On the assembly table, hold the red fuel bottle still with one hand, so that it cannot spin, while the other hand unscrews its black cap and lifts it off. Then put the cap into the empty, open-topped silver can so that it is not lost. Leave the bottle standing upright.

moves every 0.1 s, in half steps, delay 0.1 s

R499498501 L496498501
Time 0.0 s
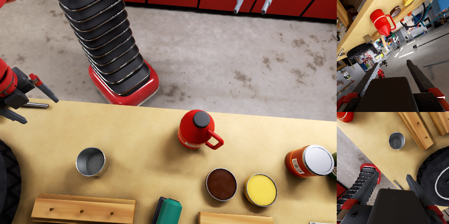C570 R425635303500600500425500434080e438572349 L575636394456507410580457458080e565625485

R499502501 L496500501
R497510503e500512497 L497510503e503512497
R497522503e500524497 L499522501e503526497
R499536501e500540497 L499536501e501540496
R499550501e500550497 L497548500e501550496
R497562500e500558497 L496560501e501560496
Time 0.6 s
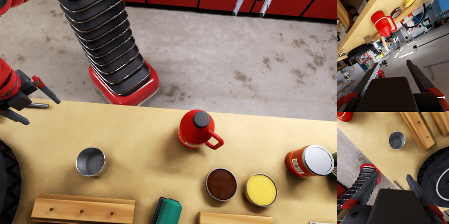C570 R425639303500600500425500434080e438578349 L575640394456507410580457458080e565631485

R497562500e500558500 L496562501e501562496
R499560501e501558499 L497558503e501560496
R497548503e501550499 L499548501e503550497
R497546503e501548499 L499546501e503548497
R499544501e500546497 L497544500e503548497
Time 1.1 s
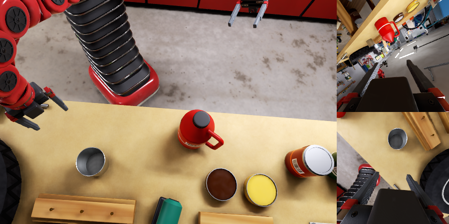C570 R425652303500600500425500434080e438590349 L575653394456507410580457458080e565643485

R499550501e500552497 L496550501e501554496
R499550501e500552497 L496548501e501552499
R499550501e500554497 L497550503e501554499
R499552501e501554499 L499550501e503554497
R497554503e500556497 L499552501e503558497
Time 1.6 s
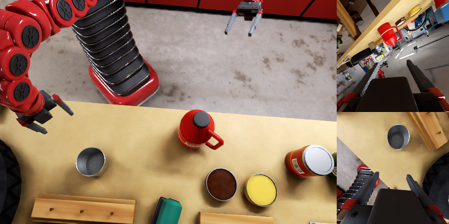C570 R425664303500600500425500434080e438601349 L575665394456507410580457458080e565654485

R497554503e500556497 L497552500e501556496
R499554501e500554497 L496552501e501556496
R497548500e500550497 L496548501e501550499
R497548500e500550497 L497546503e501550499
R499542501e500548497 L499542501e503546497
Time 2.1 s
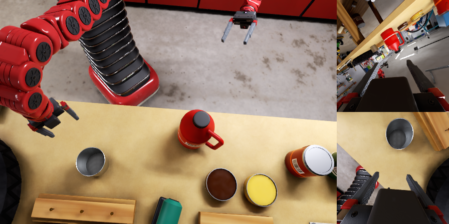C570 R425675303500600500425500434080e438613349 L575676394456507410580457458080e565666485

R499534501e500540497 L499532501e503540497
R499520501e500526494 L497520500
hold
L497500503
hold
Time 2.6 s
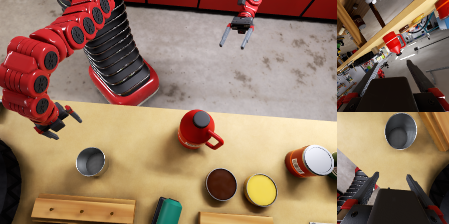C570 R425680303500600500425500434080e438618349 L575681394456507410580457458080e565671485

hold
hold
R508504494499500499496 L496498510497500494460
R520506489497502500500e510512496 L494498514496500487460e496506504
R542504489496504499500e523512497 L487496501492500477460
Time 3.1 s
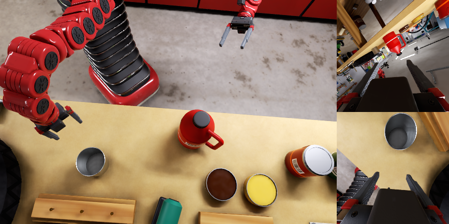C570 R426681302500600500425500434076e439619349 L575682395457507410579454458080e564671486

R562498492494506497500 L480496477489498469500
R588488494490508496500 L472496449483498455467
R602478500487510496500 L472498432480500441500e459534428
R619468506486512494500 L470500417476500425500e452538407
R632462513484514493500 L473502405473500411500
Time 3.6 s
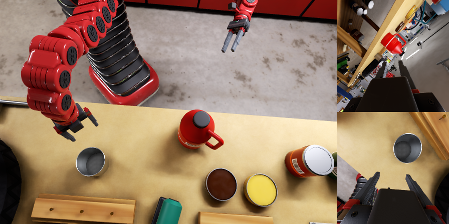C570 R445678301502600492421497439076e450619353 L570681385460512409557425466033e557676475

R640458516483516491500 L470504397470502400500
R640452519479516490500 L472502395470504391500
R640450519479518490500 L472504395472506387500
R640450521479518487500 L473502394472508384500
R641450523479518487500 L475504392476510383500
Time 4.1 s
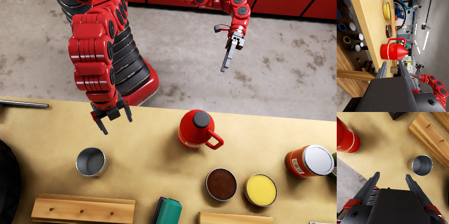C570 R475669304507597477413494450076e467618366 L565683363469520407483403485033e546679454

R641448523479518487500 L478504392478512381500
R640446524479518487500 L478506392480516384500
R639446526480516486500 L480506392483516387500e482488425
R637448524482516487500 L479504394487516394500e489480426
R634452524483514486500 L480504395489516401500
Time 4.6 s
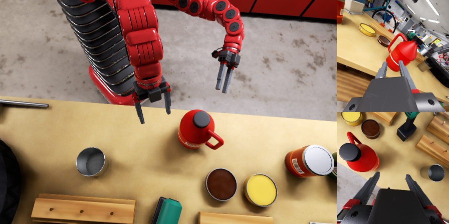C570 R506658309511592462407496463076e483616377 L561684339478529407415447503033e542676438

R623458524486512489500 L483504404492516415500
R610462523487510490500e552480527 L489506415493514431500
R595472519489506492500e542488514 L494506429496510448500
R578484516493504493500e531490509 L500504441497506460500
R558498510494502494500e524496499 L501504453499502476500
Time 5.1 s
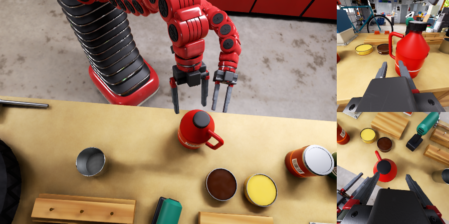C570 R530651313514587453405499470076e494612382 L558687321484534407401495515033e543669427

R537506506e516502493 L503500466
R517510503 L501500482
hold
R501500501
R499496501501500499500
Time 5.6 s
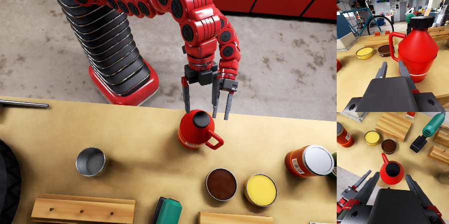C570 R535653314515586452405500470076e496614382 L559687316486534407401500515033e544667424

hold
hold
hold
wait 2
R497496503 L496494504
hold
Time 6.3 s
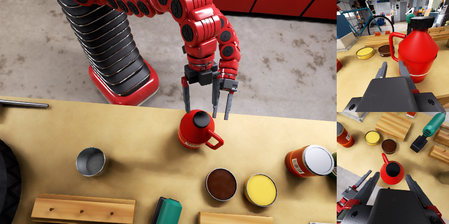C570 R535652314515587452404500470076e496613382 L559687317486534407401500515033e544667424

L496494504
hold
hold
R499510496
R501522487e500518480
R503536480e499534473
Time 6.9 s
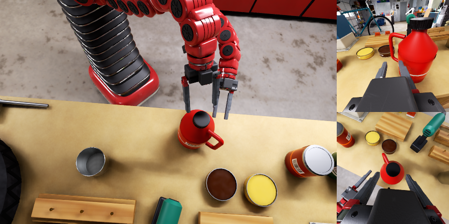C570 R535653314515587452404500470076e496614381 L559686317486534407401500515033e544667424

R503544475500500500496e499530470
R503544475e497524477
R504538479500500500492e499514482
R501530484e499512482
R501522490e499514484
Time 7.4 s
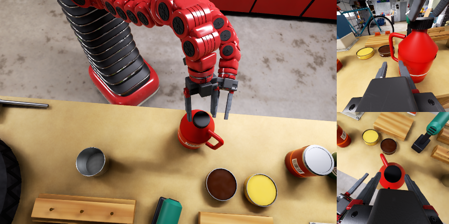C570 R536663308515587452404500471068e496620377 L559687317486534407401500515033e544667424

R499512493
hold
hold
R497496503499500499460
R497498503500500500460
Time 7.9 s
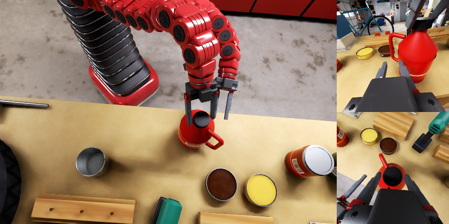C570 R537664307515587452404500471068e495622375 L559687317486534407401500515033e544667424

R499498501500500500460
hold
R497498500500500500460
R497498500500500500490
R497496500500500500490
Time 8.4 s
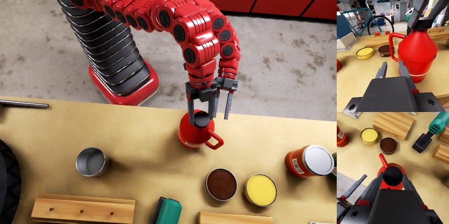C570 R537665307514587452404500470053e496621375 L559686317486534407401500515033e544667424

R497498500500500500490
hold
hold
hold
hold
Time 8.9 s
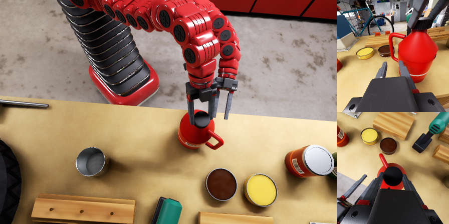C570 R537665307514587452404500470053e496621375 L559687317486534407401500515033e544667424

hold
R496488501
R496480501
R493476510499488499500
R491474523499474499500
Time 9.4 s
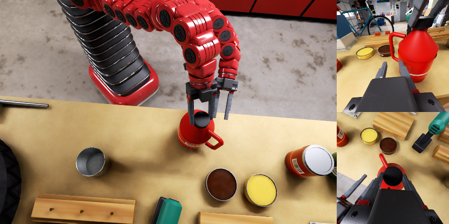C570 R537663307515587453405500469053e495620375 L559687317486534407401500515033e544667424

R489486534499458499500e476540501 Le503498497
R487490538500452500500e470530504 Le503496497
R486500537500454500500e470524510 Le501496499
R490502530497462500500e475512511 Le501498499
R493510518497476500500e486506514 Le504500496
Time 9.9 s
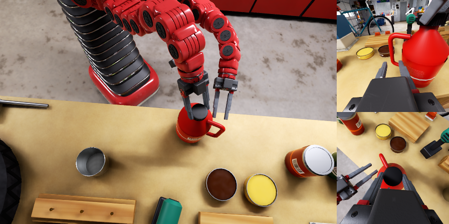C570 R535662314529587460419500441053e489628376 L559687317486534407401500515033e544666425

R494512511e496502513 Le501500499
Re501496507
R496500504
R497496503500500500500
hold
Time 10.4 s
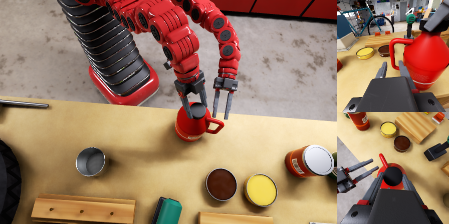C570 R534664315531586461422499437053e488628378 L559687317486534407401500515033e544666425

hold
R497496503
R497500503500500500515 L496500496
L494504483
R499500501501512499500e514492511 L493510467
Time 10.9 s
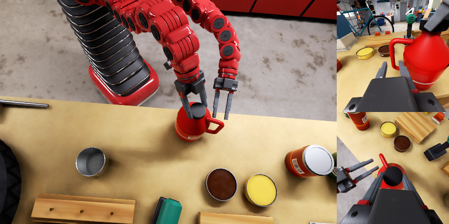C570 R534665315531587461422499437057e488628378 L559687316486534407401500515033e544666424

R497500500501536499500 L490516453500500497500
R497498500501560499500 L493516450
R497496500501580499500 L493512453
R496496501500584500500 L496506462
R497494503499578501500e548446509 L494508472
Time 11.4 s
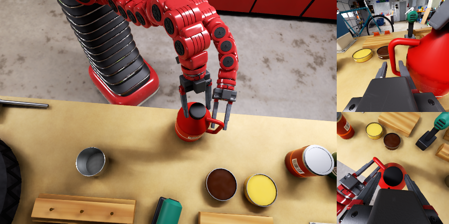C570 R534665315513587453403501475068e497623384 L558691306485534407401501516033e543664414

R494494503499558501460 L496504482500498500467
R494494500497534500460
R494496500499514499460
R496498501500504500460
R496498501500502500460 L499498507
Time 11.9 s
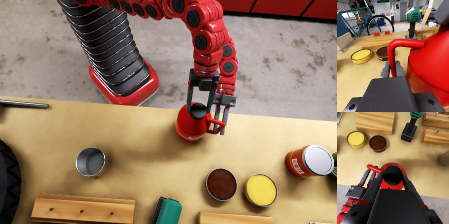C570 R534665315500587450400500501053e501618384 L558691303486534407401501515016e542662410

R494498500500500500490 L497498506
R494498500500500500490
R494498500500502500490
hold
hold
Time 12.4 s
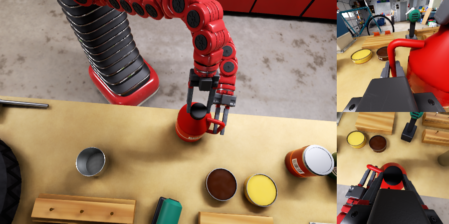C570 R534665315500587450400500501053e501617384 L558691303486534407401500515015e542662410

hold
hold
hold
R494498500501488499500
R494498500501472499500e487536496
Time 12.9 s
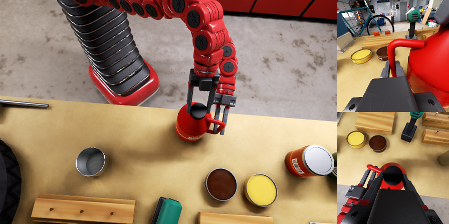C570 R534665315500587450400500500053e501618384 L558691303486534407401500515015e542662410

R496498501501446499500
R499498504500420500500
R499496504500404500500e439538476
R500496503499398501500e434502476 Le499498496
R499498504500398500500
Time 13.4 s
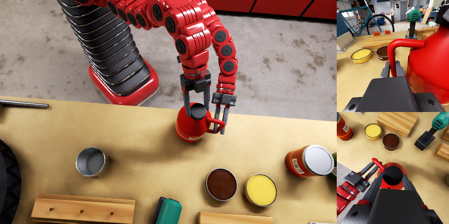C570 R534665315528587459417500444053e492626381 L558691303486535407401500515016e542661410

R500498506499400499500
R499498507499402499500
R499498507499404499500 L494498503
R500498506501404499500e452468407
R500498506501408499500
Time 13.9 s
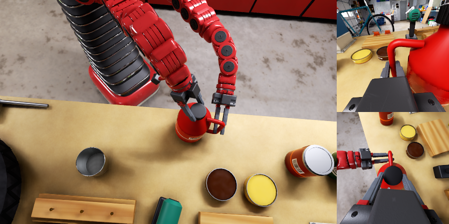C570 R534664315547587483466500406053e480621367 L558691303486535407401501515016e542661410

R500498506500422497500e459468405
R497498508500440497500
R497498508500464497500e477486452
R500498508500482497513
R500498508 L497498503
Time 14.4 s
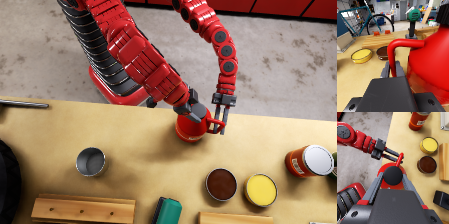C570 R534664315550587502505500400053e474616354 L558691303486535407401501515015e542662410

hold
hold
R500496503501504499500
R500498503500524500500
R499498501500550500500
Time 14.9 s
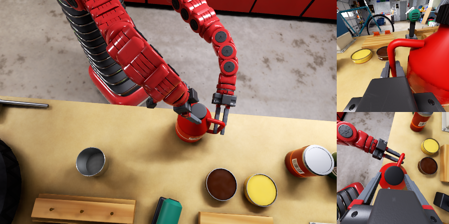C570 R534664315550586500499501400066e474618355 L558691303486534407401501515015e542661410

R500500503500584500500 L496498504
R500500500500610500500
R500496500500628500500e571526616 Le499502499
R497496500500634500500
R497496500500636500500 L494498503
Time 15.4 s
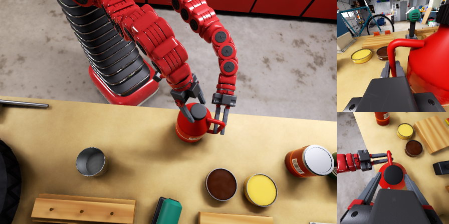C570 R534665315537587467432501427066e485627375 L558691303486534407401501515015e542662410

R496498501500636503500
R496496501499618501500
R496490501496594501500e558438513
R494490500496558501500
R493494499496530501460
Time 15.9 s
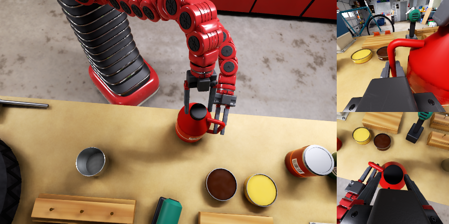C570 R534665315502587451400501498066e500618384 L558691303486534407401501515015e542662410

R494496500499510501460
R496496501500502500460 L496498504
R496496501501500499490
R496496501500498500490
R496498501500486500490
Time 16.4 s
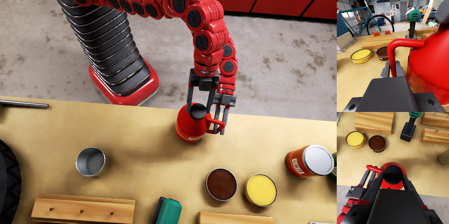C570 R534665315499587450400500502052e501617384 L558691303486534407401500515015e542662410

R497498500501472499500
R497498500501448499500
R497498500500426500500
R499496501499412499500e443538474 Le501500499
R499496499499408499500 L496496504
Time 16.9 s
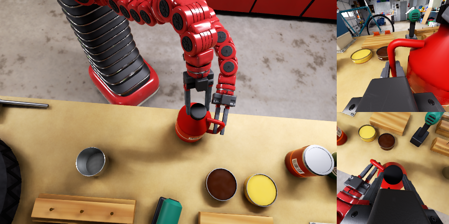C570 R534665315518587454407500464052e494626382 L558691303486534407401500515016e542662410

R500496500499408499500
R500496500499406499500e441490446 Le500502500
R501496501499404499500
R501496504500404497500
R503496506500404497500e453472411 Le501498499
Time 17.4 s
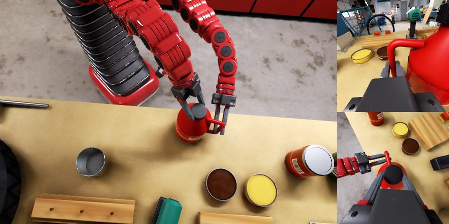C570 R534664315545587479458500409052e482624371 L558691303487535407401501515016e542662410

R503496506500406497500
R501496504500420497500
R501496504500440497500e468464428
R500496506500464497500
R500496506500484497514
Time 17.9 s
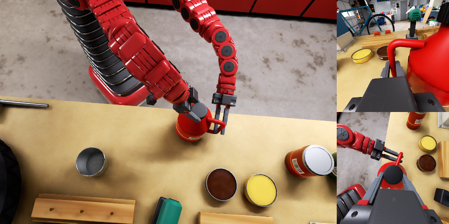C570 R534664315549587502504500400052e474617355 L558691303486535407401501515016e542661410

L494496503
hold
R500498503501500499500
R497498500501502499500
R497498500501520499500
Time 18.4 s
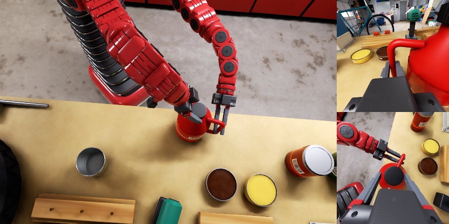C570 R535664316550586503506500400066e474617354 L558691303486535407401501515016e542661410

R497498500500544500500
R499500501500578500500
R499500501499606501500
R499496501500626500500e563538612
R497496500501634501500
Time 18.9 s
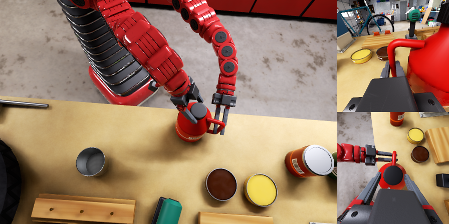C570 R534665315544587476451501413066e481627369 L558691303486534407401500515015e542661410

R497496500500638500500
R494498500499638501500 L494498506
R496496501499622501500
R496492501497600503500e562430523
R493488499494566503500
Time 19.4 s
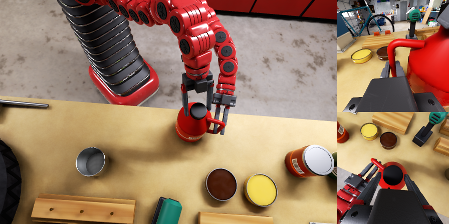C570 R535665315507588452401501487066e499621384 L558691303486534407401500515015e542662410

R492490500496534501460 L494498503
R494494500497512500460
R496496501499504499460 L496498504
R496496501500500500490
R496496501500500500490
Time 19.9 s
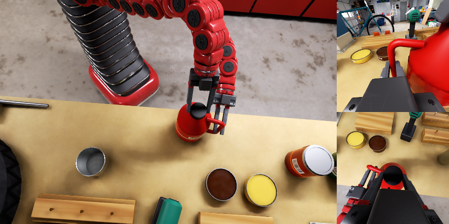C570 R534664315499587450400500502053e501617384 L557691303486534407401500515015e542662410

R497496500500490500490
R497498500500476500500
R497498500501452499500
R497498500499430499500
R497496500499416499500e445542476 Le500502497
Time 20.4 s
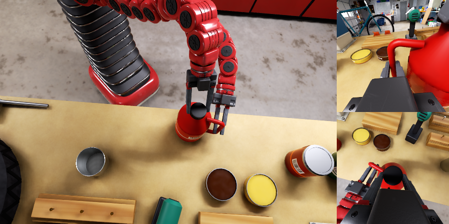C570 R534664315511587452402500479053e498624384 L557691303486534407401500515016e542662410

R497496500499410499500
R497496500499408499500e436502456 L497498503e499504499
R499496501499406499500 Le500498497
R499496501499406499500
R499496501499404499500
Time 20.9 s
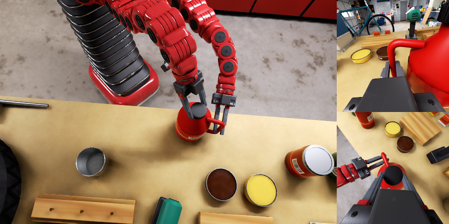C570 R534664315539587469438500422053e484626374 L558691303486534407401501515016e542661410

R499496501499404499500
R499496504500406497500e456458405 Le500502500
R499496504500418497500
R499496504500434497500e463464421
R496494504500458497500e473476445
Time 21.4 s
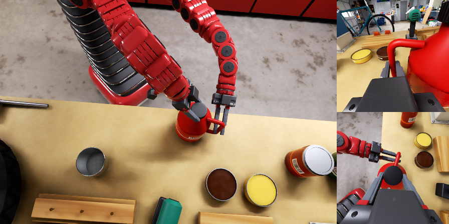C570 R535664315550587499497500400053e475618357 L558691303486534407401501515016e542661410

R497490503500478500500e482490462
R499490504e492494480
Re497492489 L497496506
hold
hold
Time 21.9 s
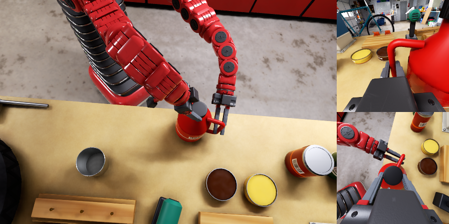C570 R535663315550587504506500400053e473617353 L558691303486534407401501515015e542661410

hold
hold
hold
R497496503 L496496504
R499496504
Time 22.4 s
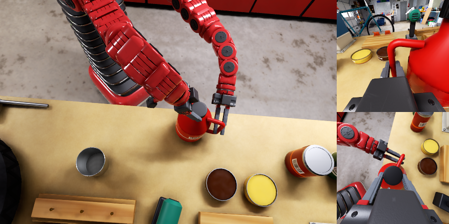C570 R534663315550587503506500400053e473617353 L558691303486534407401500515015e542661410

hold
hold
hold
R497492503
R497482503
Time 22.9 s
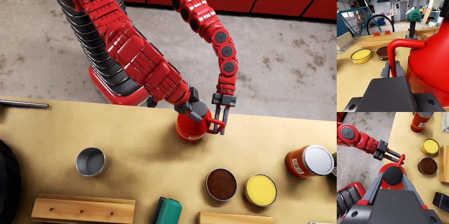C570 R535663316550587504506500400053e473617353 L558691303486534407401500515015e542661410

R497470503e493474493
R493462501e487472490
R472468491500506500500
R443478477500514503500 L496496504500500500518
R417496465501526507500
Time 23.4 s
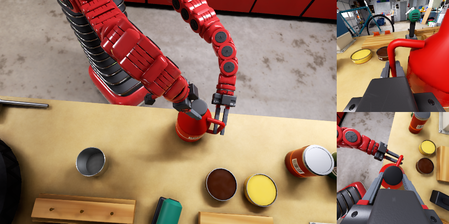C570 R529657313549587500501500400053e470615351 L558691303486534407401500515027e542661410

R400510456501536510500e476514507 L497498506
R384522449503548514500e480508517
R369534445504560518500e484496524
R357540442507570521500e482504516 L497496511
R349544439510576524500 L496492518
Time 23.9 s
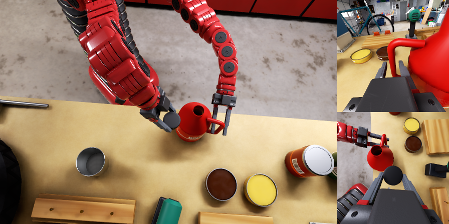C570 R503662301537592486462501408053e465618354 L558691303486534407401500515033e542661410

R346546439513580524500 L500488531
R347548440514582523500 L507478547e514518548
R349548442517582520500 L511472559500498500500
R352548445517580517500 L511472568500498500500
R353548446517574514500e442488442 L514466568499498499500
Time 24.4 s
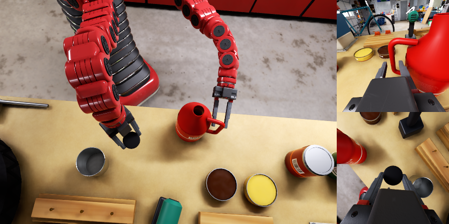C570 R474672289514597482420501441053e457618348 L559688312487535407401501514033e544665420

R360548447516566510500e428490433 L517466568499498499500
R370546452513558507500e422500433 L521468564500498500500
R390544460511546503500e422504442 L524468558500498500500
R414536467507532501500e431512450 L523472548499498501500
R438532477e446526463 L521476535
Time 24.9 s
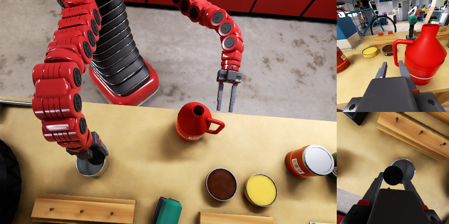C570 R448682279503599489403500477053e442618335 L564681325490534407401501511033e543669429

R460522489e466534477 L513486524
R479512496e482522487
L504494507500500500500
R499500504
L499496501
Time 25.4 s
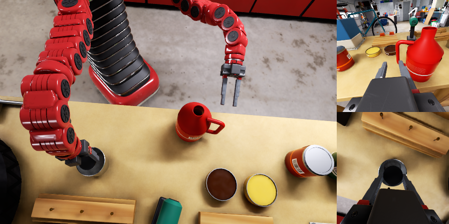C570 R443685277503599490402501480053e437623333 L566680327490534407401501511033e544669430

R501496504
hold
R500496503
hold
hold
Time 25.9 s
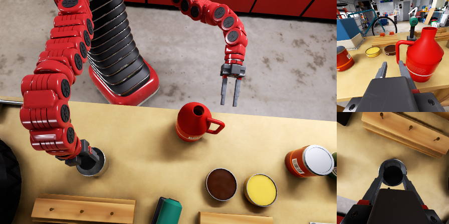C570 R443685277503599490402501480053e437623333 L566680327490534407401501511033e544669430

L500496503
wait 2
R500512503500502500500
R500526503
R500544503e508522503
R500552503499500501500
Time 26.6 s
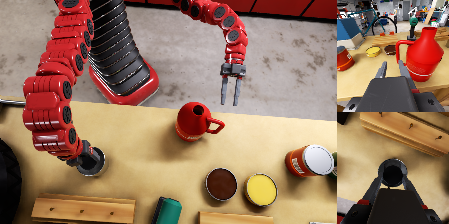C570 R443691277503599490402501481053e438626333 L566680327490534407401501511033e544669430

R500554503 L500498503
R499548504e506520500 Le504498499
R499538504500500500500e504508499
R499528504
R499514504
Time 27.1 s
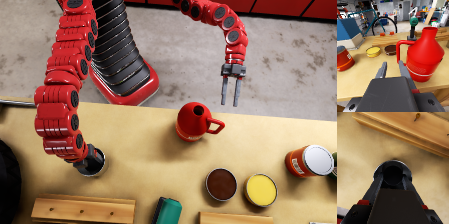C570 R443699277502599490402500481053e439630333 L566680327490534407401501511033e544668430

hold
hold
R500498503
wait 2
R499496504500500500510
R499496504500500500505
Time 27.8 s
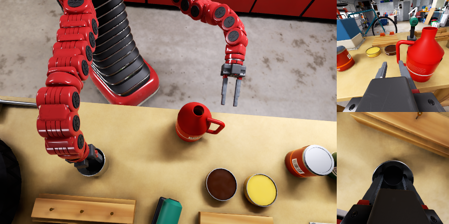C570 R443701277502599490402500481053e439631334 L566680327490534407401501511033e544668430

hold
R500498503
R500492503
R500478503
R500456503
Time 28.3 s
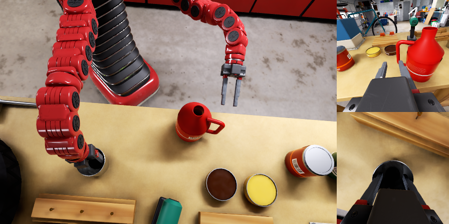C570 R443700277502599490402500481058e439630333 L566680327490534407401501511033e544668430

R499434504
R499418504
R499412504
R499410504500500500522
R499412504
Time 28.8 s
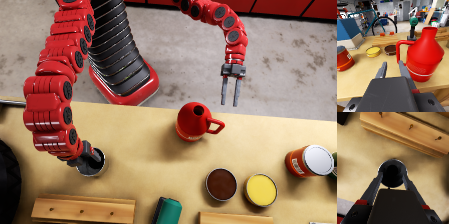C570 R444682276502599490402500481058e438618333 L566680327490534407401501511033e544668430

R500418503
R499436504
R497460508
hold
hold
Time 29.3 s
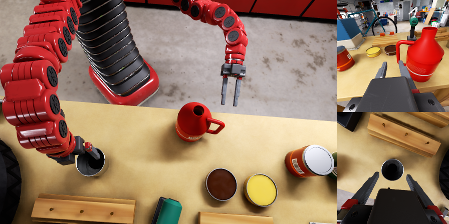C570 R444672276502599490402500480080e433608332 L566680327490534407401501511033e544668430

hold
hold
hold
hold
hold
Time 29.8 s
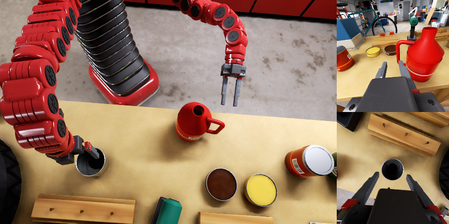C570 R444672276502599490402500480080e433608332 L566680327490534407401501511033e544669430

hold
hold
hold
hold
hold
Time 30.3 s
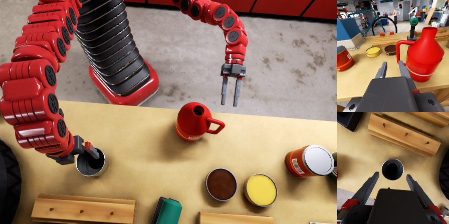C570 R444672276502599490402500480080e433608332 L566680327490534407401501511033e544669430

hold
hold
hold
hold
hold
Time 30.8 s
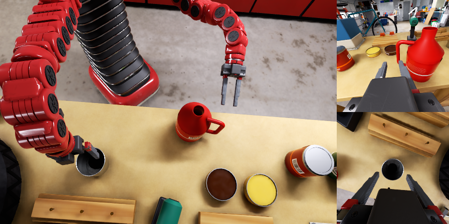C570 R444672276502599490402500480080e433608332 L566680327490534407401501511033e544668430

done
